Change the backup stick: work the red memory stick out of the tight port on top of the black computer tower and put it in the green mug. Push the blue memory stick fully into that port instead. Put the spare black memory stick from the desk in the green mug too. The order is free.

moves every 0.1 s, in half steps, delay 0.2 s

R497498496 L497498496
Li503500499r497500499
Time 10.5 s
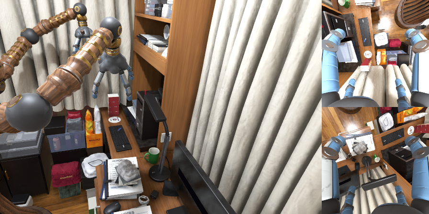C527 R452589469497595531565478572195t500390679i609500679m500609679r391500679e414574366 L378583595514599491451499413195t500610679i610500679m500390679r390500679e276564601

Li513500495r487500495
Li523500489r477500489
Li529500483r471500483
Li522500484r478500484
Li512500491r488500491
Li505500496r495500496
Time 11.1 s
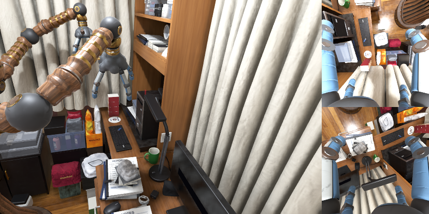C527 R452589469497595531565478572195t500390679i609500679m500609679r391500679e415574366 L378583595514599491451499413195t500610679i638500665m500390679r363500665e276564601

Li505500496
Lr496500496
Ri503500499r497500499 Lr498500498
Ri513500494r487500494
Ri523500489r477500489
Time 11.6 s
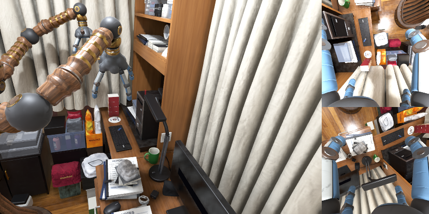C527 R452589469497595531565478572195t500390679i609500679m500609679r391500679e414574366 L378583595514599491451499413195t500610679i645500658m500390679r355500658e276564601

Ri526500486r474500486
Ri521500486r479500486
Ri513500489r487500489
Ri505500496r495500496
Ri507500494r493500494
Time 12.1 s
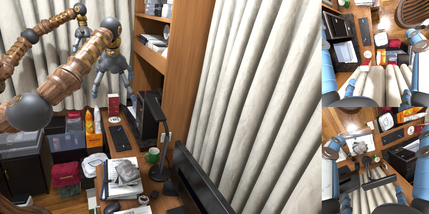C527 R452589469497595531565478572195t500390679i639500663m500609679r361500663e414574366 L378583595514599491451499413195t500610679i646500658m500390679r354500658e276564601

Lt500499500m500501500
R496514494500498496500t500506500m500494500 L509504495501496498500t500494500m500506500
R493534492500494491500t500512500m500489500 L528516494503490495500t500488500m500512500
R488560488501488485500t500511500m500489500 L552530490503484488500t500489500m500511500
R486586484501482480500t500509500m500489500e504550451 L573540487503478484500t500491500m500511500
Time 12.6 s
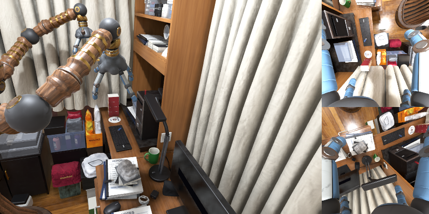C527 R452591469499595531564477573191t500394679i646500658m500605679r354500658e415575365 L380584595515598492453500412191t500605679i646500658m500395679r354500658e277564601

R484598483500480478500t500506500m500489500e501552447 L585546486504476482500t500494500m500511500
R484600483499480475500t500505500m500489500e501558449 L588548485504476482500t500495500m500511500e550544516
R482600482499482475500t500505500m500489500e499560453 L587548487503474479500t500495500m500511500e551550518
R481600484498482477500t500507500m500489500e497560456 L586550489503474479500t500493500m500511500e544536510
R481600484496480476500t500508500m500489500e495556460 L584548488503474479500t500492500m500511500
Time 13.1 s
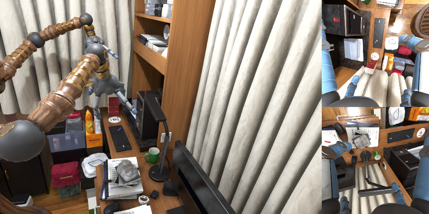C527 R448619465516594531542465583157t500409679i646500658m500585679r354500658e415591348 L405598592532595501476508403156t500591679i646500658m500415679r354500658e287572604

R481600484496480476500t500508500m500489500e493554463 L585548486503476477500t500492500m500511500
R481600484496482476500t500508500m500489500e494554468 L586548489501476476500t500492500m500512500
R481600484494482475500t500508500m500488500e494554472 L586548489500476478500t500492500m500512500
R481600484492482476500t500508500m500488500e494550477 L586550489500476478500t500492500m500512500
R483600485492484476500t500508500m500488500e493544479 L587550487499476475500t500492500m500512500
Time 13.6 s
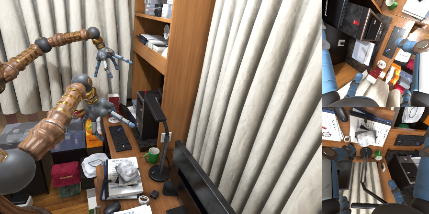C527 R445645462531590532520461590130t500421679i646500658m500570679r354500658e413603339 L427610590546588510500511401129t500579679i646500658m500431679r354500658e295577604

R482600487492484476500t500508500m500488500 L586550489499478475500t500491500m500512500
R481600484492484476500t500511500m500487500 L586548489499478475500t500489500m500512500
R481600484490484475500t500512500m500487498e496548489 L586550489497478474500t500488499m500513497
R481600484489484477500t500512499m500487492e497546496 L586550489497480474500t500488500m500513493e535528493
R483600485487484476500t500513500m500488489e498550499 L573542491497482479500t500488500m500511490e557544488
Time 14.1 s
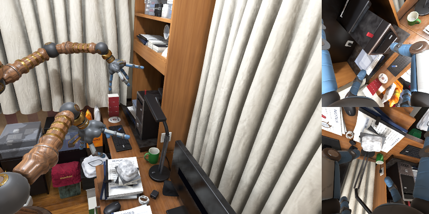C527 R441676458548582531493468595092t500438679i646500657m500549679r354500657e410619332 L455625588561576521526506404091t500562679i646500658m500451679r354500658e312586602

R483600485487486476500t500512500m500489487e500554504 L555530492497486483500t500488500m500511487e552548490
R482602487487486476500t500512496m500488491e500554509 L534520494499492488500t500487494m500511491
R482600487486486475500t500512489m500490495 L512504499t500488489m500509495
R480600486486488475500t500511487m500497498 Lt500490488m500503498
R480600486486488475500t500511489m500497499 L494498499t500488490m500503499
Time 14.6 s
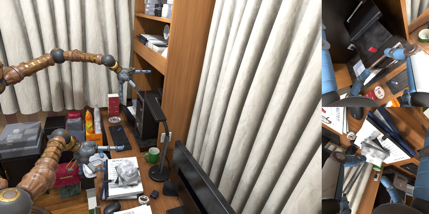C527 R437701455560574530475482595056t500456676i646500657m500532664r354500657e409630332 L469633586568569527536500407055t500543675i646500658m500468664r354500658e321592600

R484588488486488480500t500510494m500498500e503546521 Lt500491497i499500500m500504498r501500501
R489566490490492484500t500508497e503534521 Lt500495501i496500503m500513493r505500505
R494538495494496490500t500498503i499500501m500496498r501500501 Lt500505502i501500499m500500501r500500499
R496514498t500501499i496500503m500487492r504500503 Lt500502497m500497502r499500499
Rt500498499i500500499m500501500r500500499 Lt500499496
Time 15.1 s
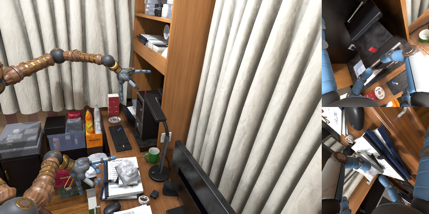C527 R434724451571564528464499593035t500472663i646500657m500527663r354500658e409645336 L468633586568568527536500407032t500530666i644500659m500478659r356500660e321593600

Rt500502498i502500498r498500498 Lt500497498
Rt500503500m500507504 Lt500498500
R498498499t500503500 L498498499t500497498i499500501m500504498
Lt500498500i500500501m500499501
L496496498m500499501
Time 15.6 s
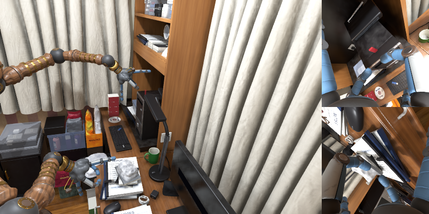C527 R434725452571564528463500593034t500472663i647500657m500526662r353500657e409646336 L468633586568568527536500407037t500530663i646500657m500473662r354500658e321593600

hold
R496498498
hold
R498498499 L497498501i501500499
R502502501 L502500501t500499499m500501499
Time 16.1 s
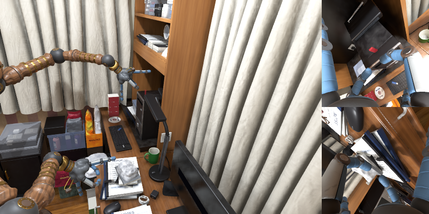C527 R434725451571564528463500593034t500473663i647500657m500527662r353500657e409646336 L468633586568568527536500407036t500528663i645500659m500473663r354500658e321592600

R507516508t500502499i497500502m500497499r503500502 L515510505t500499500m500501500
R515530514500498500500t500501500i499500501m500500501r501500501 L530520511t500499500i502500498
R522540518t500502499i499500501m500497499r501500501 L545530518
R527544518500498500500t500500501i501500499m500500501r499500499 L552534521
R523542516 L549530518
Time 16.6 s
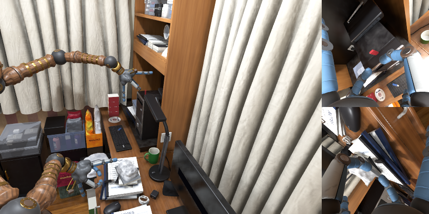C527 R437730454571564529463500593032t500474662i645500658m500526663r355500658e409648338 L473636588568569527536500407034t500527663i644500659m500474663r354500658e324594599

R517536511 L538524514
R511524505 L524514510
R505512503 L513506504
R502504501 L504502502
hold
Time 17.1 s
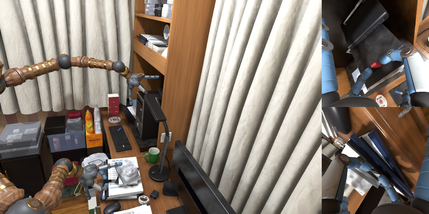C527 R442740457571564529462500593032t500474663i646500658m500525663r354500658e409654342 L485643593568569526536500407034t500527663i644500659m500474663r354500658e334600594

hold
Rt500503500m500496500 Lt500497500i502500498m500503500
Rt500505500m500495500 Lt500495500m500505500
Rt500505500m500495500 Lt500495500m500505500
Rt500505500m500495500 Lt500495500m500505500
Rt500505500m500495500 Lt500495500m500505500
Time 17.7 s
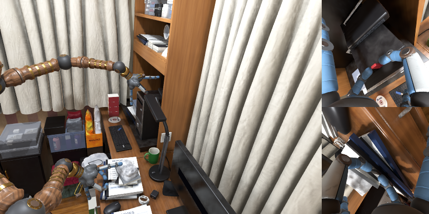C527 R442740457571564529462500592026t500477663i646500657m500523663r354500657e409654342 L486644593568568527536500407029t500524663i644500660m500476663r354500658e335601594

Rt500504500m500495500 Lt500495500m500505500
Rt500504500m500495500 Lt500495500m500505500
Rt500501499i499500501m500497498r501500501 Lt500499500m500501499
Rt500504496i495500504m501492493r505500504 Lt500497497i501500499m500506495r502500502
Rt500507494i492500506m501488490r508500506 Lt500494494i497500502m500511491r508500506
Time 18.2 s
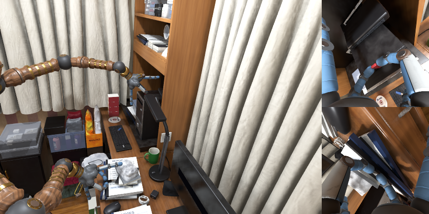C527 R442740457571564529462500592014t500484663i646500657m499517663r354500657e409654342 L485644593568568527536500407015t500517664i643500660m500482664r354500658e334601594

R498500499i492500506r508500506 Lt500492493i494500505m500514490
Rt500507495i492500506m501488492r508500506 Li493500506m500513491r508500506
Ri492500505r508500505 Lt500493495i494500504r508500506
Ri492500505r508500505 Li495500503m500512492r508500505
Rt500505498i492500505m501492495r508500505 Li495500503r508500505
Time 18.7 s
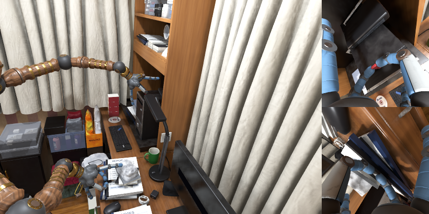C527 R442740457571564529462500592012t500484661i635500665m500516662r365500665e409654342 L486644593568568527536500407012t500516661i635500667m500484662r363500665e334601594

R498498499t500502499i494500504m501496497r506500504 Li493500504r508500505
R495490497t500503499i494500504m501495497r506500504e505490503 L496494498i492500504r508500505
R492478498t500504497i494500504m501493495r506500504e506484501 L496488498i493500504r509500505
R485458499i493500504m500493495r507500504e507478499 L496482498i494500503r509500504
R481442502504504502500t500505497i493500504r507500504e506478496 L496480500i494500503r507500503
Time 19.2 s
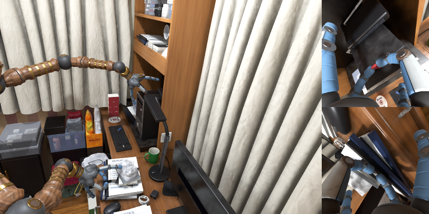C527 R442739457571565529462500593013t500484662i625500672m500516662r375500672e409653342 L486643593568568527536500407012t500516661i625500673m500484662r375500672e334601594

R482436509512512503500i494500503r506500503 L496478500
R487438514519520507500t500505497m500491494 L495478497
R495444520529532514500t500506496m500490493 L486482493i497500501
R503452526539542517500t500507495m500488492 L476484490
R508460529546548520500m500487491e475578519 L464488487
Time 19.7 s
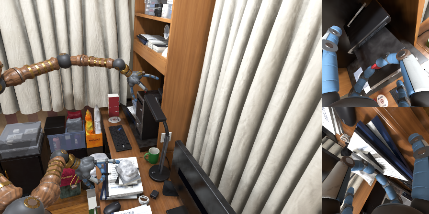C527 R438723459571565528473488596012t500484662i616500677m500516662r384500677e408654341 L485638593568568527536500407012t500516661i617500676m500484662r384500677e333598594

R510464529549552522500 L453490482
R514464531550554520500t500508495 L446494478
R517464533548554519500 L443498474
R524464538548554519500e477578565 L441504471
R533464545547554518500e485566580 L438512467
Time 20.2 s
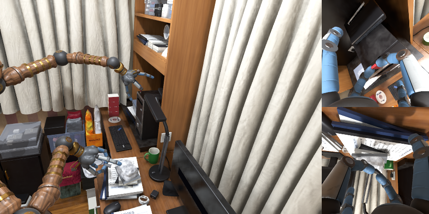C527 R441714467569568524520450584012t500484662i616500677m500516662r384500677e402673346 L475636589568568527536500407012t500516661i615500677m500484662r384500677e326595598

R543464552546554516500e490556593 L437516465
R551464559546556516500e498542604 L441520462499504502500
R556464563547558514500e505526607 L443524461500510504500
R559462567547558514500e510512607 L446530460504514506500
R559460567547556514500e513498605 L450534456505518509500
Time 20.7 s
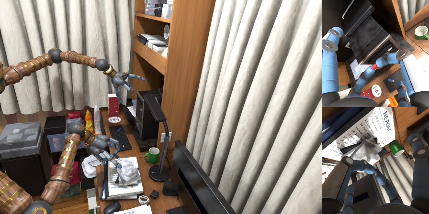C527 R453703482567572518568431525012t500485662i616500677m500516662r384500677e398692375 L457640579569568526534501406012t500516661i615500677m500484662r384500677e312594604

R560460565547556514500e515488601 L455534456503520508500
R560460565547556514500e516478599 L465526463502518505500
R560462563545556513500e514472594 L475518474502512505500
R562474559546558511500e509474587 L487508485
R564492556546558511500e501478579
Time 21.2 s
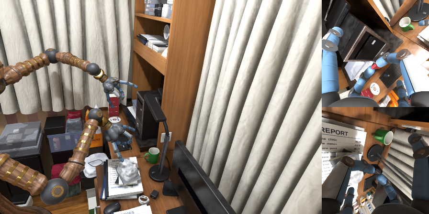C527 R470694500563577514573448456012t500485662i616500677m500516662r384500677e402688403 L446649568568571517519506402012t500516661i615500677m500484662r384500677e306595607

R567514550546558511500e496482572
R569534545544558510500e491486564 L497496496500502500500
R570550539545560509500e489488559 L497498496
R569558536545560509500e490484557
R572560535545560509500e492476561
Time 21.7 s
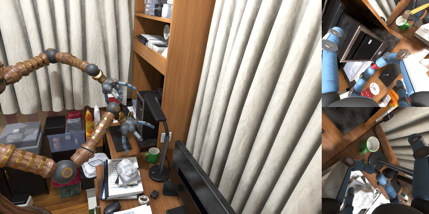C527 R486697513559580512542482411012t500485662i616500677m500516662r384500677e401684420 L445650567568572516517506402012t500516661i615500677m500484662r384500677e306595607

R568556533541556507500e497468561
R554544526533544505500e501464552
R539528517525532503500
R519508507513516500500
R506496501
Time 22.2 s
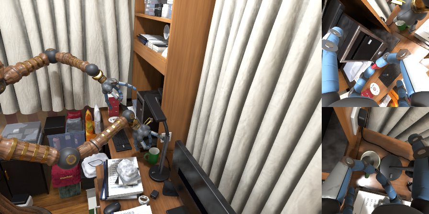C527 R505716523555583511485522404012t500485662i616500677m500516662r384500677e400676437 L445650567568572516517506402012t500516661i615500677m500484662r384500677e306595607

Rt500506495m501489492
Rt500503497i499500501m501493495r501500500
Rt500503498m501494496
Ri499500500
R499494497m500494496
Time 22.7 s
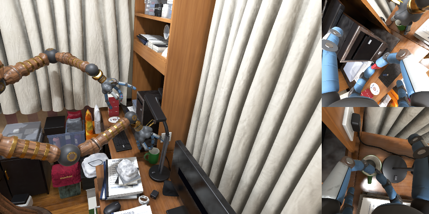C527 R507717524556582511481526405012t500484662i616500677m500516662r385500677e400675437 L445650567568572516517506402012t500516661i615500677m500484662r384500677e306595607

R499492497 L498498495
hold
R499496497t500504497i501500500m500493495
hold
Rt500505497
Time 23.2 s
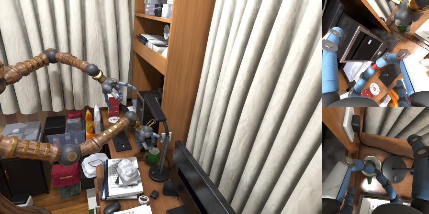C527 R507716524556582511481526405012t500484662i615500677m500516662r385500677e400675437 L445650567568572516517506402012t500516661i615500677m500484662r384500677e306595607

R501502498m500492495
R503510499
R506518501
R511528501m501491494
R511530501
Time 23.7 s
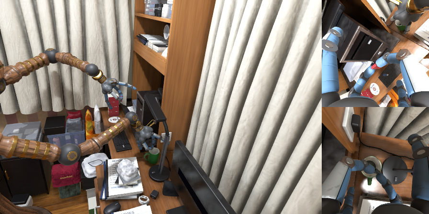C527 R508718524556582511481526405012t500484662i616500677m500516662r385500677e400675438 L445650567568572516517506402012t500516661i615500677m500484662r384500677e306595607

R506532501t500506496m500490493r499500500
R504526502t500507495m500489492
R503518499
R499508497t500503498m500494497
Rt500499500m501500500r501500500
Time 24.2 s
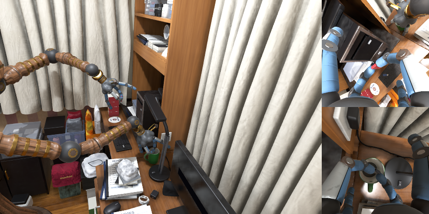C527 R511727526556582511481526405012t500485662i616500677m500516662r384500677e399673441 L445650567568572516517506402012t500516661i615500677m500484662r384500677e306595607

Rm500501500
Rt500498500m500502500
Rt500498499m500502499
Rt500497499m500503499
Rt500495500i514500493m500505500r487500493
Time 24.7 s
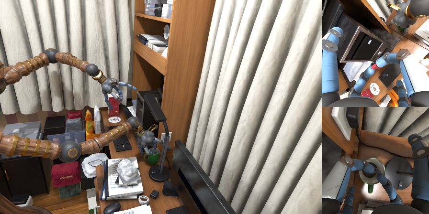C527 R511727526556582511481526405016t500482663i616500677m500518663r385500677e399673441 L445650567568572516517506402012t500516661i615500677m500484662r384500677e306595607

Rt500495501i519500489r479500489
Ri522500486r482500490
Ri515500489m500502500r486500490
Ri511500491r488500491
Ri507500494r490500492
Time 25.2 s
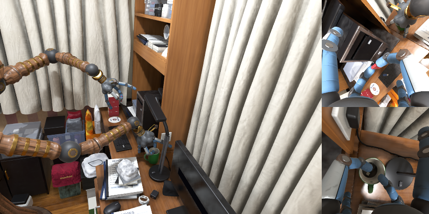C527 R511727526556582511481526405027t500476663i636500665m500523663r366500667e399673441 L445650567568572516517506402012t500516661i615500677m500484662r384500677e306595607

hold
hold
Ri501500499r496500496
Rr495500496
R498498495
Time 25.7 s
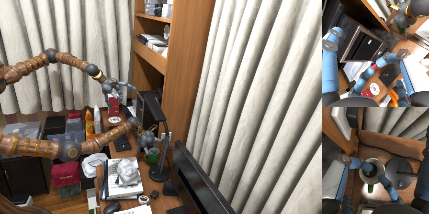C527 R511727526556582511481526405028t500476663i645500658m500524663r358500661e399673441 L445650567568572516517506402012t500516661i615500677m500484662r384500677e306595607

R496500494r497500497
hold
hold
R496494498
R495482497
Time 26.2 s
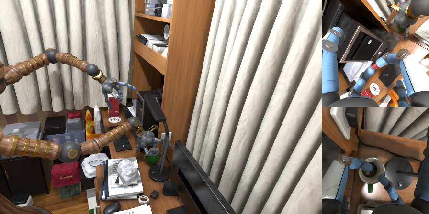C527 R511728525556582511481526405028t500476663i646500657m500524663r354500657e399674441 L445650567568572516517506402012t500516661i615500677m500484662r384500677e306595607

R490466493
R476448481498494499500
R459438471495488496500e501534458
R447438458494484495500e496546445
R440444450492480494500e490550444 L500498496
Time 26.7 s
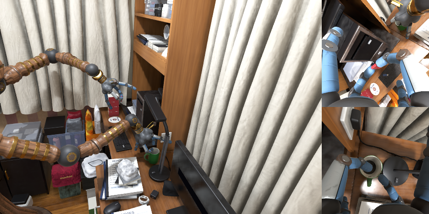C527 R507719523557581512485525404028t500476663i646500657m500524663r354500657e399676438 L445650567568572516517506402012t500516661i615500677m500484662r384500677e306595607

R434450443490476493500e484550441 L510508489502500501500
R432454438490476493500e483548440 L522522477501504503500
R436458431491480496500 L540542464503508504500
R439460425493484496500 L556558458503510504500
R443458421496490498500 L563566453503510504500
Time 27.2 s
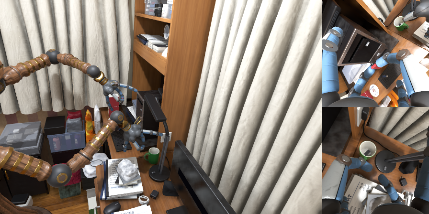C527 R488703507560578519508517402028t500476663i646500657m500524663r354500657e393695416 L450655563567573515514507401012t500516661i615500677m500484662r384500677e313598605

R447458418498496499500e480530455 L563564453503510504500
R450458415501496498500e482524455 L560564454503510504500
R450458415501496498500e479524456 L560564454503510504500
R453458414501496498500 L561564452503512504500
R459460411501494498500 L561564452503512504500
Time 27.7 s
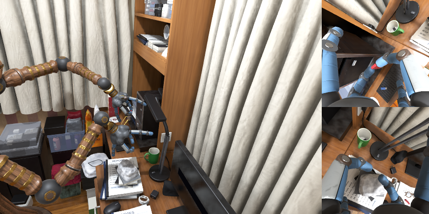C527 R473691485561576523516517403028t500476663i646500657m500524663r354500657e385705403 L468674551565576510504510401012t500516661i615500677m500484662r384500677e332608596

R465460407502492496500 L562566455503510504500
R470462407503490495500 L562566455504510502500
R478468422502490496500e485512462 L563564453504512502500
R483476443499492497500e494504471 L560564454503512504500
R491486469e499500484 L561564457503512504500
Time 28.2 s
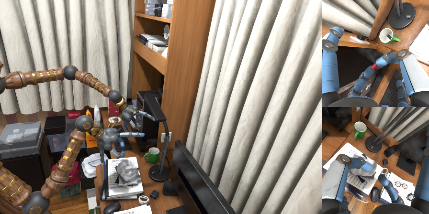C527 R465682463562572529524518405028t500476663i646500657m500524663r354500657e379711393 L484691540562578505494512401012t500516661i615500677m500484662r384500677e347617586

R498496490500500500500e503498495 L561566457504510502500
R500498500 L561564457504510502500
L560562456504510502500
L549550464502510501500
R496498498 L533536474502506501500
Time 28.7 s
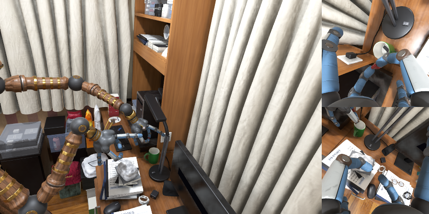C527 R464680458562572531526518405028t500476663i646500657m500524663r354500657e377712389 L502710528559581501482514403012t500516661i615500677m500484662r384500677e363628566

L517516488
L502504496
hold
hold
hold
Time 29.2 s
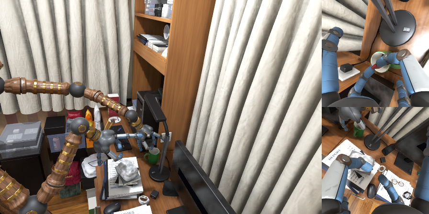C527 R464680457562572531526518405028t500476663i646500657m500524663r354500657e377712389 L508717523558581500479515403012t500516661i615500677m500484662r384500677e370635553

hold
R499498502 L497496501
R498498504
L496496503500502500500
hold
Lt500492494m499511493
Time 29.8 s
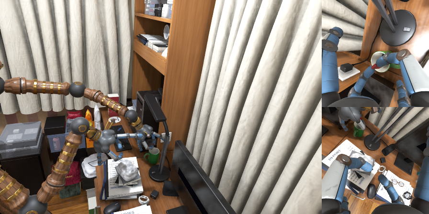C527 R464680458562572531526518405028t500476663i646500657m500524663r354500657e377712389 L508717523559581500479515403012t500516661i615500677m500484662r384500677e369635553

hold
L498500499
L502508501
L505516504
L510524507
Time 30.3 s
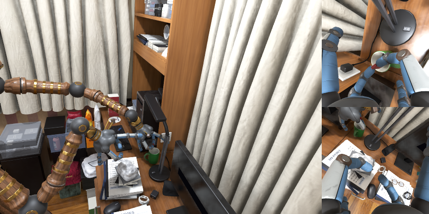C527 R464680458562572531526518405028t500476663i646500657m500524663r354500657e378712389 L509717523558581499478515404012t500516661i615500677m499484662r384500677e369635553

L512530508
L508532506
L505526504
L502518501
L497512501t500496497m500507496
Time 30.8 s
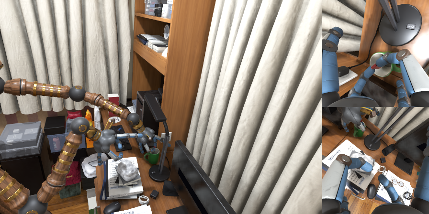C527 R464680458562572531526518405028t500476663i646500657m500524663r354500657e378712389 L512725525558581499478515404012t500516661i615500677m499484662r384500677e371640547

Lt500499500m500501500
Lt500501500m500499500
L496496500t500502499m500499499
Lt500502499m500498499
Lt500503499m500498499
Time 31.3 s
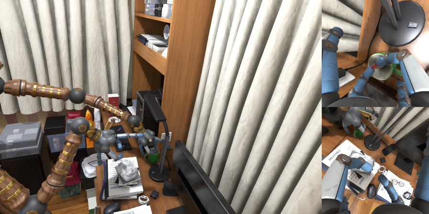C527 R464680458562572531526518405028t500476663i646500657m500524663r354500657e377712389 L513728525558581499478515404015t500517662i615500677m499482663r384500677e372643545

Lt500505501i512500494m500495500r489500494
Li517500491r480500489
Li517500490r480500488
Lt500501501i516500489r486500491
Li514500490r489500492
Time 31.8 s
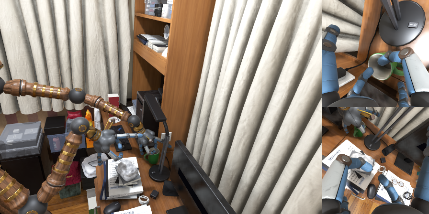C527 R464680458562572531526518405028t500476663i646500657m500524663r354500657e377712389 L513728525558581499478515404025t500522662i625500673m499478662r374500672e372643545

Li510500492r491500493
Li506500495
hold
hold
Lr499500499
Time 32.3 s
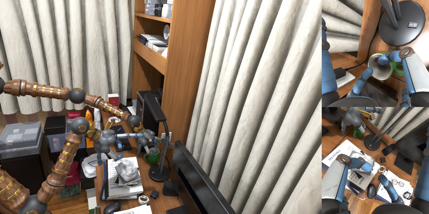C527 R464680458562572531526518405028t500476663i646500657m500524663r354500657e377712389 L513728525558581499478515404027t500523663i645500659m499477662r355500659e372643545

hold
L494496499
hold
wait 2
L493482501
L487466500
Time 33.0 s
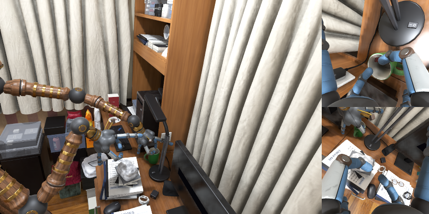C527 R464680458562572531526518405028t500476663i646500657m500524663r354500657e377712389 L512728525558581499478515404027t500523663i646500658m499477662r354500657e372642545

L470456507502500501500
L448458515503500504500t500503500m501497501
L429472527504500506500t500505500m501495501
L418488535505502509500t500504500
L411504541505502512500
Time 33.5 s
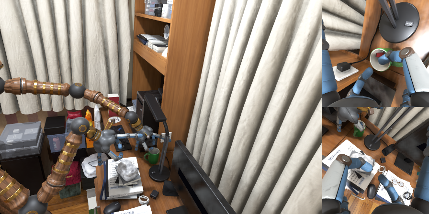C527 R464680458562572531526518405028t500476663i646500657m500524663r354500657e377712389 L505719527558582501478517404030t500525663i646500658m500475663r354500657e366634560

L407510544505500513500
L407514548506502514500
L410514552506504514500
L415514559506508514500e453498550
L423516567508514515500
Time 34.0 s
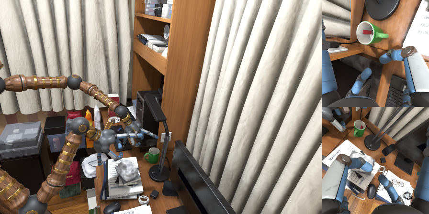C527 R464680458562572531526518405028t500476663i646500657m500524663r354500657e377712389 L480721540549587505475520405036t500528663i646500658m500472663r354500657e353628579

L433516577510520516500
L442514583512524517500
L445512589512528517500
L447512590511528514500
L447514590511528514500
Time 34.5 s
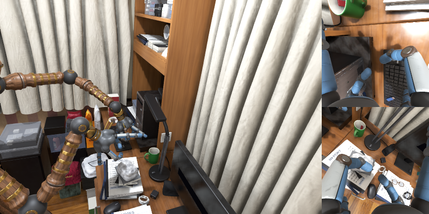C527 R464680458562572531526518405028t500476663i646500657m500524663r354500657e377712389 L463725558540592506459524412037t500528663i646500658m500472663r354500657e342626589

L448514588512530517500
L450512589509532518500
L450510589507534517500
L450512589507538517500
L450512589506540519500
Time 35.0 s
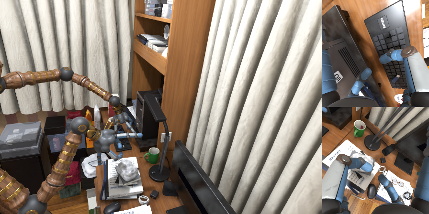C527 R464680458562572531526518405028t500476663i646500657m500524663r354500657e377712389 L448730583528596506432524431037t500528663i646500658m500472663r354500657e332624597

L450512589506540521500
L451510585505540518500
L462508568504532515500
L473504547504522511500
L487500522504512506500
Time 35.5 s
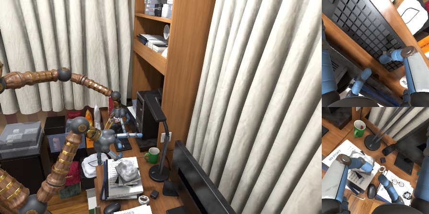C527 R464680458562572531526518405028t500476663i646500657m500524663r354500657e377712389 L434734608513599503408513463037t500528663i646500658m500472663r354500657e326627600

hold
hold
hold
L497498496500500500500
hold
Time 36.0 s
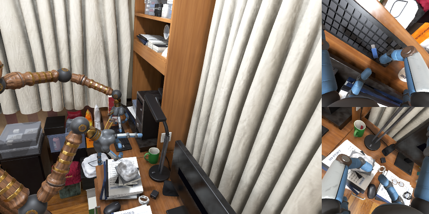C527 R464680458562572531526518405028t500476663i646500657m500524663r354500657e377712389 L430734615508600503404509474037t500528663i646500658m500472663r354500657e326628600

L499502497
L501512498
L501526498
L502538501501500503500
L502540501
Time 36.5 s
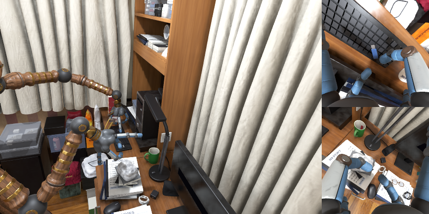C527 R463680458562572531526518405028t500476663i646500657m500524663r354500657e377712389 L430736615508600503404509474037t500528663i646500658m500472663r354500657e327629600

L503536499
L501528498500500500500
L501520498
L499514497
L501510498
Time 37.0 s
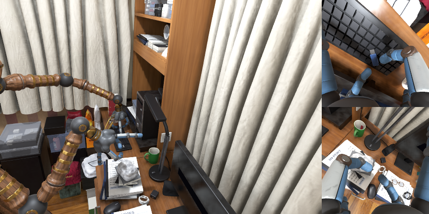C527 R464680458562572531526518405028t500476663i646500657m500524663r354500657e377711389 L431746616506600503404507474037t500528663i646500658m500472663r354500657e331636596

L501504498
hold
hold
hold
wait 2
L500496496
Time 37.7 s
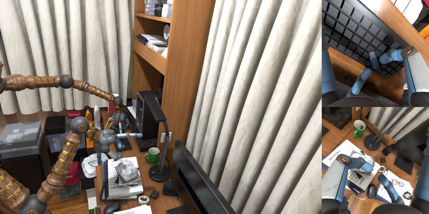C527 R464680458562572531526518405028t500476663i646500657m500524663r354500657e377712389 L432750616506600503404507474037t500528663i646500658m500472663r354500657e332639595

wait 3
L497500496
Lt500497500m500504499
Lt500495500m500506499
hold
Lt500495500m500505500
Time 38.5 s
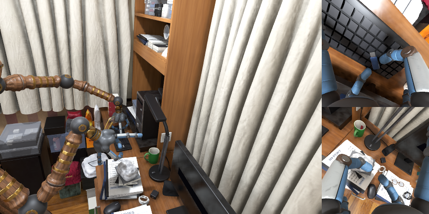C527 R463680458562572531526518405028t500476663i646500657m500524663r354500657e377711389 L432750615506600503404507474035t500527663i646500658m500472663r354500657e332639595

L499498497t500496500m500505500
Lt500496500m500505500
Lt500496500m500505500
Lt500495500m499500500
Lt500499498i499500501m500503497r501500501
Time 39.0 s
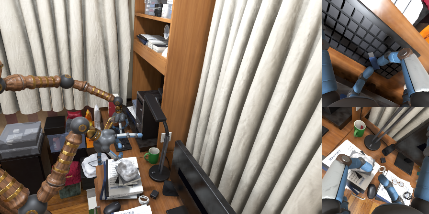C527 R464680458562572531526518405028t500476663i646500657m500524663r354500657e377712389 L432750615506600503404507474019t500520663i646500658m500481663r354500657e332639595

Lt500497496i493500506m500508493r507500506
Lt500495495m501512491
Li492500506m500509495r508500506
Li492500506r508500506
L499490497i492500506r508500506
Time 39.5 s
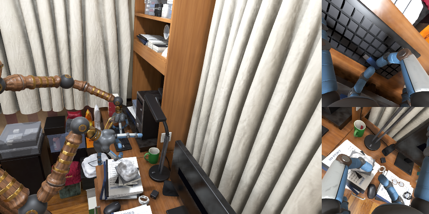C527 R464680458562572531526518405028t500476663i646500657m500524663r354500657e377712389 L432750615506600503404507474013t500517661i641500662m500485660r359500662e332639595

L498482499t500494496i492500506r508500505
L496474498i492500505m501508495r508500505
L494468495i492500505r508500505
L490462493t500494496i492500505r508500505
L487460494i492500504r509500505
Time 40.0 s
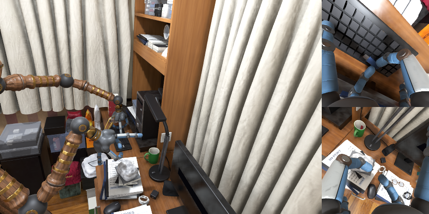C527 R464680458562572531526518405028t500476663i646500657m500524663r354500657e377712389 L432747615507600503404507474012t500516661i630500670m500485661r371500670e331637596

L493472496
L497490496
Lt500494496i496500502m501509494r503500501
hold
L497494496
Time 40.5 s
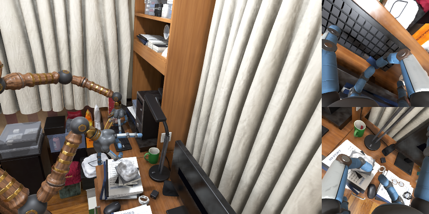C527 R463680458562572531526518405028t500476663i646500657m500524663r354500657e377712389 L430740615507600503404507474012t500516661i620500675m500485661r382500676e328632599

L499476493
L502454487
L503426481
L505408476
L506400474
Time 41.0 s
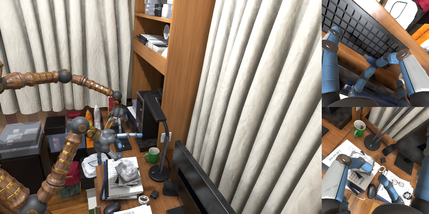C527 R464680458562572531526518405028t500476663i646500657m500524663r354500657e377711389 L430735614507600503404507473012t500516662i616500677m500485661r384500677e327629599

L506400474
L506400474
L506402474499496502500
L506402474497490501500
L505400476498486499500
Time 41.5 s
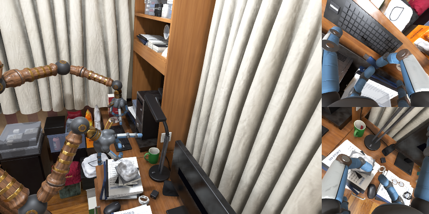C527 R464680458562572531526518405028t500476663i646500657m500524663r354500657e377712389 L432706607507600503404507473012t500516662i616500677m500485661r384500677e325610601

L505402476498478499500
L505402476497468496500
L506402474497460496500
L506400474497454496500
L504402473495448496500
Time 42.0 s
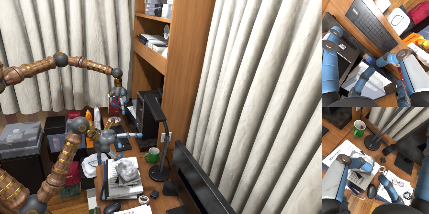C527 R464680458562572531526518405028t500476663i646500657m500524663r354500657e377712389 L434679601508600503413509452012t500516662i616500677m500485661r384500677e324594599

L506402474495442496500
L507406477495440496500
L513412478494442495500
L525426481494442495500e529490477
L537442485494442495500e542504474
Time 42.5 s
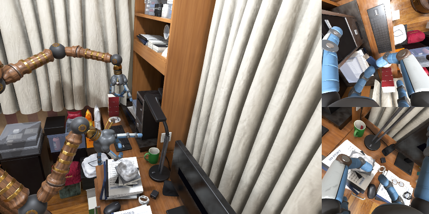C527 R464680458562572531526518405028t500476663i646500657m500524663r354500657e377712389 L436655595510599504445509417012t500516662i616500677m500485661r384500677e324581595

L548462488494440495500
L560474491494440495500t500493495i499500500m502509494r501500500
L572492495495442493500
L580504499495444493500
L569510500496454494500
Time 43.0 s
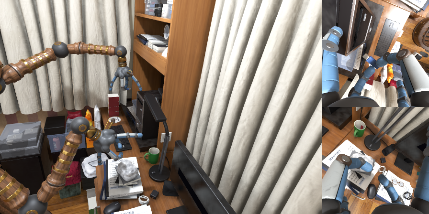C527 R464680458562572531526518405028t500476663i646500657m500524663r354500657e378712389 L450641592513599504505504400012t500516661i615500677m500484662r385500677e338580584

L551510501498468495500
L524506501502484496500
hold
hold
L496498500
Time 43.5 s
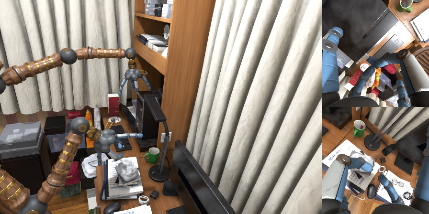C527 R464680458562572531526518405028t500476663i646500657m500524663r354500657e377712389 L465643592514599506537500407012t500516661i615500677m500484662r385500677e350584574

L500500500
L508504502
L515508505
L521512508
L522516511
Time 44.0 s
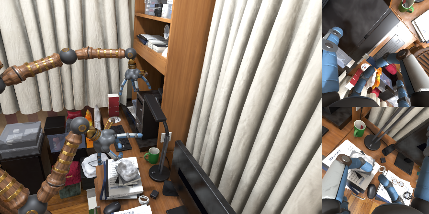C527 R464680458562572531526518405028t500476663i646500657m500524663r354500657e377712389 L466644593515599506536500407012t500516661i615500677m500484662r385500677e353586572

L516516508500502500500
L509514504
L502512501
L498508499
hold
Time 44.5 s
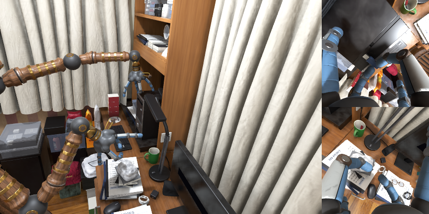C527 R464680458562572531526518405028t500476663i646500657m500524663r354500657e378712389 L472648596515599505535500406012t500516661i615500677m500484662r385500677e360591565

Lt500495497m502508495
Lt500498499m501503498
Lt500501500m500499500
Lt500502500m499498500
Lt500503500m499497500
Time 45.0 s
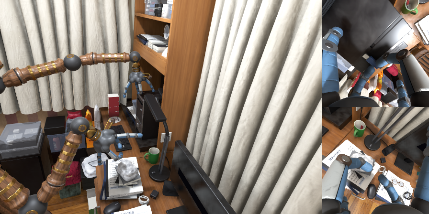C527 R464680458562572531526518405028t500476663i646500657m500524663r354500657e377712389 L472649596515599506535500406012t500516662i615500677m501484662r385500677e360592565

Lt500506500i512500494m500493500r488500494
Lt500507501i520500489m500493501r483500491
Li520500488r483500490
Li516500489r485500490
Li512500491r488500491
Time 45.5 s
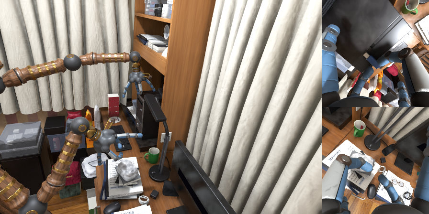C527 R464680458562572531526518405028t500476663i646500657m500524663r354500657e377712389 L472649596515599506535500406024t500522662i626500672m500478662r375500672e360592565

Li508500493m500499500r491500493
L494498499504498493500r493500495
L493498496507498486500i502500498
L489496499507500481500r498500498
L490498497506500478500i501500499
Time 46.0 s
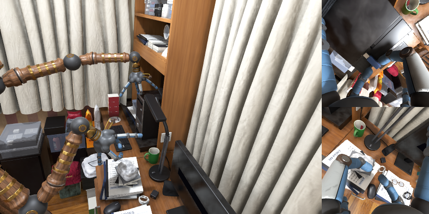C527 R464680458562572531526518405028t500476663i646500657m500524663r354500657e377712389 L472649596517598507536501407029t500524663i644500659m500476663r356500659e358591568

L491498496508500475500r499500499
L492500494511500470500r497500497
L491502496512500466500r497500497
L491502496512500466500r495500496
L491504496512500466500r495500496e448500537
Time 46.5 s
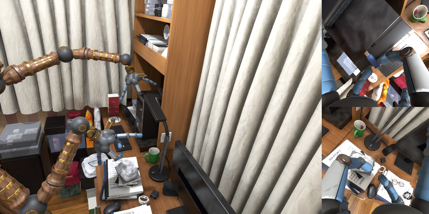C527 R464680458562572531526518405028t500476663i646500657m500524663r354500657e377712389 L471649596538591516537501407029t500524663i645500658m500475663r358500661e339583584

L491504496511500468500e453516537
L493504496509502473500r498500498e467524531
L495500496505502480500e480524522
hold
hold
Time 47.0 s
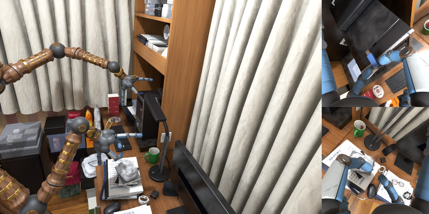C527 R463680458562572531526518405028t500476663i646500657m500524663r354500657e378712389 L471650595564572526537501407029t500524663i646500657m500475663r354500658e323583596

hold
hold
L501500498
L503502499t500497498i499500501m500505497r501500501
L501502498t500498500i501500500m500502500r500500499
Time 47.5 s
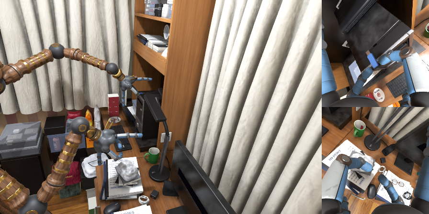C527 R464680458562572531526518405028t500476663i646500657m500524663r354500657e378712389 L471650595566571526537500407029t500524663i646500657m500475663r354500658e322583596

Lt500496501m500504501
Lt500497501m500503501r499500499
Lt500496500m500505500
L496498498t500495500m500505500
Lt500495500m500505500
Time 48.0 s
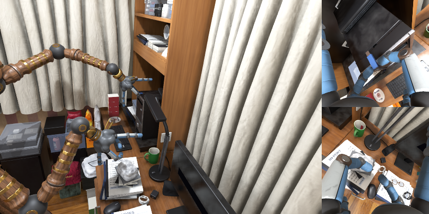C527 R464680458562572531526518405028t500476663i646500657m500524663r354500657e378712389 L471651595566571526537500407020t500520663i647500657m500480663r354500657e323584596

Lt500499499m500502498
Lt500493494i497500503m500512491r505500504
L499498497t500487488i493500506m500521482r507500506
Lt500484487i492500507m500524479r508500506
Li492500506m500523480r508500506
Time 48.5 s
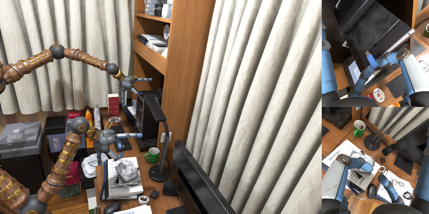C527 R464680458562572531526518405028t500476663i646500657m500524663r354500657e378712389 L471651595566571526537500407013t500516662i645500659m500484662r356500659e323584596

Li492500506m500524480r508500506
L497490496i492500506r508500505
L497482496501498498500i492500505r508500505
L497470496493492496500i492500505r508500505
L498462495483482494500r508500505
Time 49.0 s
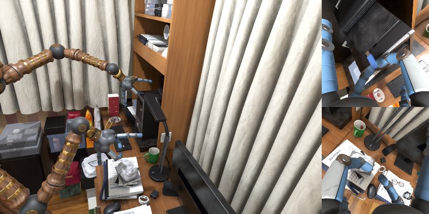C527 R464680458562572531526518405028t500476663i646500657m500524663r354500657e378712389 L471650595566571526537500407012t500516661i634500668m500484661r368500668e323584596

L501458494472468489500i494500503r508500504
L504460493461458483500r509500504
L507468490452448481500i495500503r507500503
L507478490443440479500i495500502
L508482488443438476500
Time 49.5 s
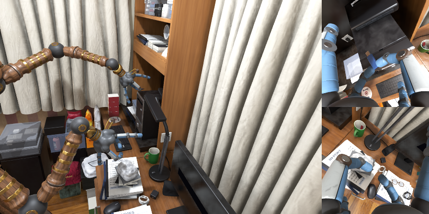C527 R464680458562572531526518405028t500476663i646500657m500524663r354500657e378712389 L472640594566571526559473424012t500516661i622500674m500484661r382500675e323582596

L507484490443436476500
L507486490441436475500i497500501r501500501
L509488491441436475500
L507492495443436476500
L507494495441436475500
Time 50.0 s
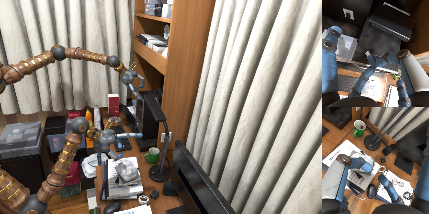C527 R464680458562572531526518405028t500476663i646500657m500524663r354500657e378712389 L475636592566571526574433497012t500516661i617500676m500484661r384500677e326588596

L508496497441436475500
L508494497443436476500
L509496495442436478500
L513498497443438481500
L518502500443440485500
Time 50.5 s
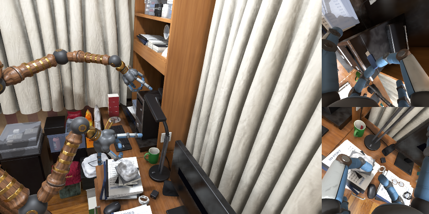C527 R464680458562572531526518405028t500476663i646500657m500524663r354500657e378712389 L477635592566571526541437566012t500516661i616500677m500484661r385500677e328593596

L521504502444442491500
L525508503445446495500
L528508507446450496500
L522508506456458499500
L514502503470470498500
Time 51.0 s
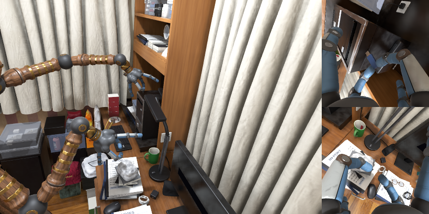C527 R464680458562572531526518405028t500476663i646500657m500524663r354500657e378712389 L483637593560577521486484598012t500516661i616500677m500484661r385500677e338600591

L504498500485486499500
hold
hold
hold
L499500497
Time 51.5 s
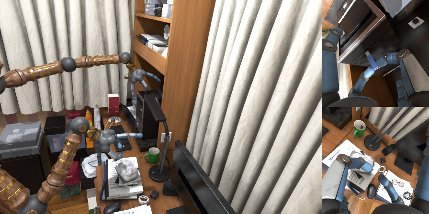C527 R464680458562572531526518405028t500476663i646500657m500524663r354500657e378712389 L486638594556581515463509593012t500516661i616500677m500484661r385500677e344602587

L499504497503500499500
L497506496
L496506498502500501500
L496504498
L500502500
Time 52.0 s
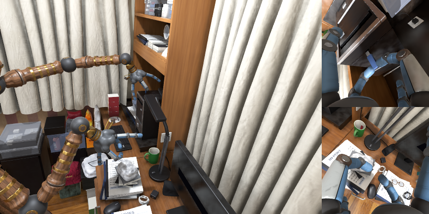C527 R464680458562572531526518405028t500476663i646500657m500524663r354500657e378712389 L487640594557581516463507593012t500516661i616500677m500484661r385500677e344603587

L501500503
L500500504
L499500506501500498500
L496498500508498493500
L492500494515498487500
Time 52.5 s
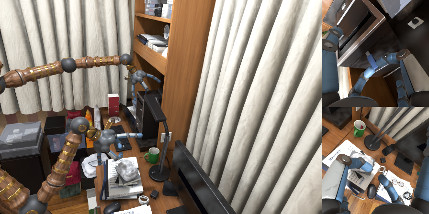C527 R464680458562572531526518405028t500476663i646500657m500524663r354500657e378712389 L487641595556581516463507593012t500516661i616500677m500484661r385500677e344603586

L489500490518500486500
L489502490518500486500e479500516
L491504491512500490500
L492504494
L495504496
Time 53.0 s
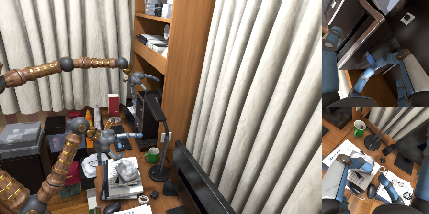C527 R464680458562572531526518405028t500476663i646500657m500524663r354500657e377712389 L486641594565571527463498593012t500516661i616500677m500484662r385500677e337603592

L497504496
L495504496
L495504496
hold
hold
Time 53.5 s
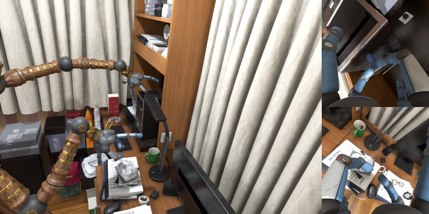C527 R464680458562572531526518405028t500476663i646500657m500524663r354500657e377712389 L485643593565571527463498593012t500516661i616500677m500484662r385500677e336604593

hold
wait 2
Lt500491493m500515489
Lt500498499m500503498
Lt500501500m500499500
Lt500502500m500499500
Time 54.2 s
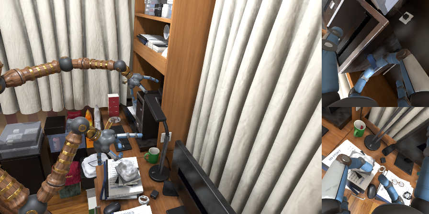C527 R464680458562572531526518405028t500476663i646500657m500524663r354500657e377712389 L485643593565571527463498593012t500516661i616500677m500484662r385500677e337604593

Lt500502500m500499500
Lt500502500m500498500
Lt500503500m500496500
hold
Lt500502500i513500494r487500494
Li517500491r483500491
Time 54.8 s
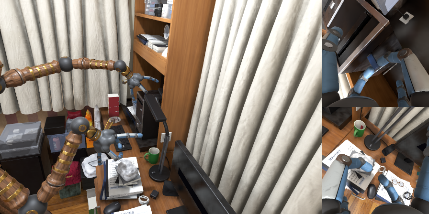C527 R464680458562572531526518405028t500476663i646500657m500524663r354500657e377712389 L485643593565571527463498593019t500520662i616500677m499481662r385500677e337604593

L499492497t500501501i517500490m501499501r480500487
L499482497t500501501i516500489r485500490
L499472497498502499500i514500490r487500490
L499468497i510500492m500499500r492500493
L498474499498500499500r496500496
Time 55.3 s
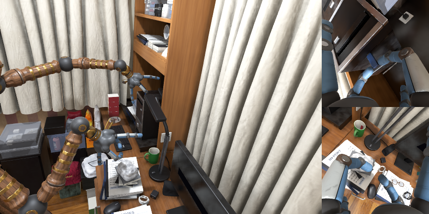C527 R464680458562572531526518405028t500476663i646500657m500524663r354500657e377712389 L486641593565571527463499593024t500522663i639500664m500478663r361500663e337603592

L497484496i502500498
Lr495500496
Li503500497r495500496
L498498499t500496500i503500498m500504500
Lt500495500m500505500r497500497
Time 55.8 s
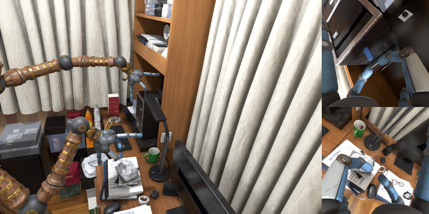C527 R464680458562572531526518405028t500476663i646500657m500524663r354500657e377712389 L486637593566571526464500593025t500522663i643500660m500477663r358500661e337602592

Lt500495500m500505500
Lt500495500m500505500
Lt500495500m500505500
Lt500495500m500505500
Lt500495500m500505500
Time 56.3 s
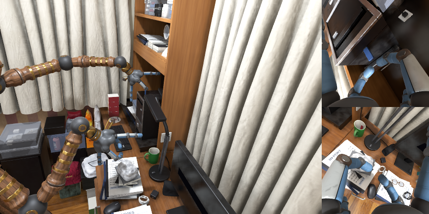C527 R464680458562572531526518405028t500476663i646500657m500524663r354500657e377712389 L486637593566571526464500593012t500515663i646500658m500484663r354500657e337602592

Lt500495500m500505500
Lt500495500m500505500
Lt500496500m500506500
Lt500498498i498500502m500504497r502500502
Lt500497498i494500505m500505497r507500506
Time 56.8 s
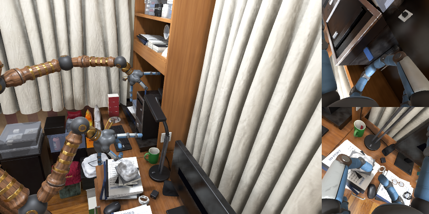C527 R464680458562572531526518405028t500476663i646500657m500524663r354500657e377712389 L486637593566571526464500593000t500508663i646500657m500490664r354500657e337602592

Li492500506r507500506
Li492500506m500504497r507500506
Li494500505r506500505
L497500496t500498498i496500503r504500503
L497506496i495500503r501500500
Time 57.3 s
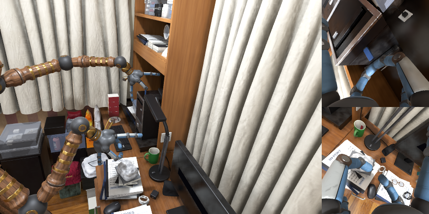C527 R464680458562572531526518405028t500476663i646500657m500524663r354500657e377712389 L486637593566571526464500593000t500507663i638500663m500491664r361500663e337602592

L498512499m500503497r500500499
L498514499i498500502r502500501
L498514499r504500503
L499514497m500504497
L501520498t500498499i497500502r504500503
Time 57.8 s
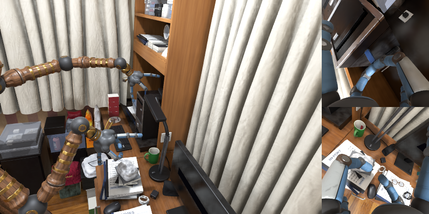C527 R464680458562572531526518405028t500476663i646500657m500524663r354500657e377712389 L486639593566571526464500593000t500507662i632500668m500491663r366500666e337603593

L503526499m501505498r504500503
L502532501t500498500r504500502
L504538502i497500501
L504544502i497500501r502500501
L504546502i498500501
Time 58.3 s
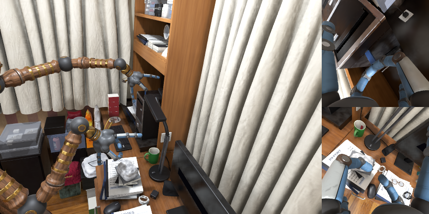C527 R463679458562572531526518405028t500476663i646500657m500524663r354500657e377711389 L486640593567570526464500593000t500506660i630500670m498492662r372500671e337604592

L505548503
hold
L504548502
hold
R501500503
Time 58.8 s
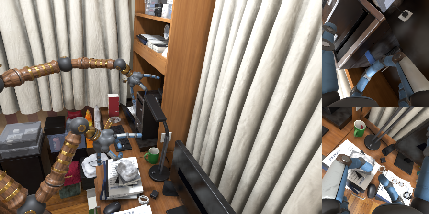C527 R463680458562572531526518405028t500476663i646500657m500524663r354500657e377711390 L486640593567570526464499593000t500506659i627500671m498492661r373500671e337605592

L504550502
L505554503
L505556503
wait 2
L504544502
L502534501
L501522498
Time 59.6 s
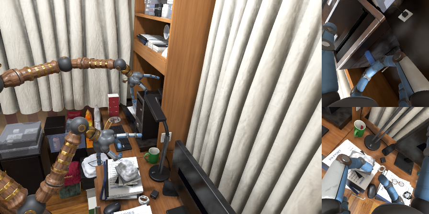C527 R463679458562572531526518405028t500476663i646500657m500524663r354500657e377711390 L486640593567570526464499593000t500506659i627500671m498491661r373500671e338605592

L499510497
L496498498
L491484496
L474472489t500505501i505500497m501498499r495500497
R495496496 L456464481t500513500i513500491m501484500r487500491
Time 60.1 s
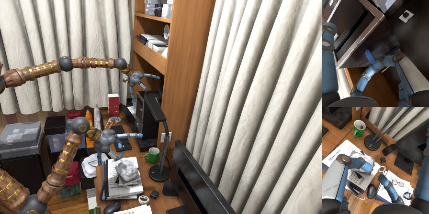C527 R464680458562572531526518405028t500476663i646500657m500524663r354500657e378712390 L486639593565571526464500593000t500507662i627500671m499491663r373500671e337603592

L436466475t500524502i516500489m501477501r484500489
L422472468t500519501i513500490m500478502r486500489e451478527
R498500499 L410478465t500514501i508500494e441476529
L408482461
L422486468
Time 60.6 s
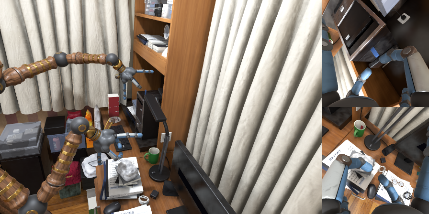C527 R463679458562572531526518405028t500476663i646500657m500524663r354500657e377712389 L470631587566570526463500593041t500530664i644500660m500469664r356500659e327598598

L444490477
L471496486
hold
L500500496
hold
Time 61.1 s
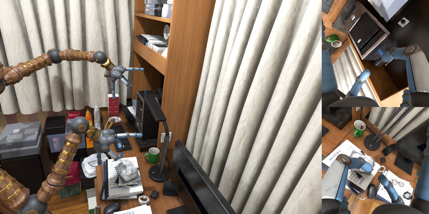C527 R463679458562572531526518405028t500476663i646500657m500524663r354500657e378712390 L455629581566570526463500593049t500534664i646500658m500466664r354500657e314594604

hold
hold
hold
hold
hold
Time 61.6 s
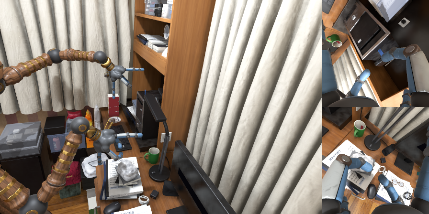C527 R463680458562572531526518405028t500476663i646500657m500524663r354500657e378712390 L455629581566571526464500593049t500534664i646500658m500466664r354500657e314594604

hold
hold
hold
hold
hold
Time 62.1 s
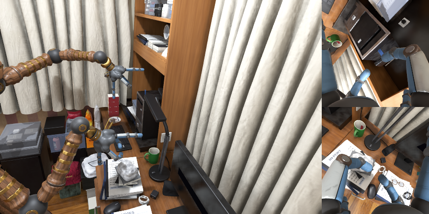C527 R464680458562572531526518405028t500476663i646500657m500524663r354500657e378712390 L455629581566571526464500593049t500534664i646500658m500466664r354500657e314594604

hold
hold
hold
hold
hold
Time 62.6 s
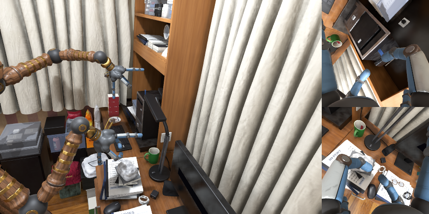C527 R464680458562572531526518405028t500476663i646500657m500524663r354500657e378712390 L455629581566571526464500593049t500534664i646500658m500466664r354500657e314594604

hold
hold
hold
hold
hold
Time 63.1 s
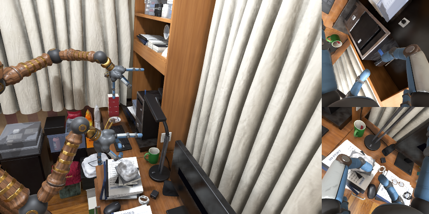C527 R464680458562572531526518405028t500476663i646500657m500524663r354500657e378712390 L455629581566571526464500593049t500534664i646500658m500466664r354500657e314594604

hold
hold
hold
hold
hold
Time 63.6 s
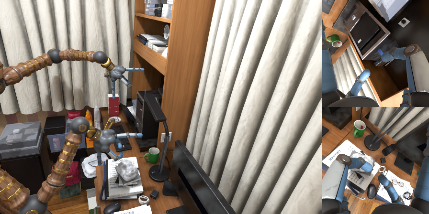C527 R464680458562572531526518405028t500476663i646500657m500524663r354500657e378712390 L455629581566571526464500593049t500534664i646500658m500466664r354500657e314594604

done
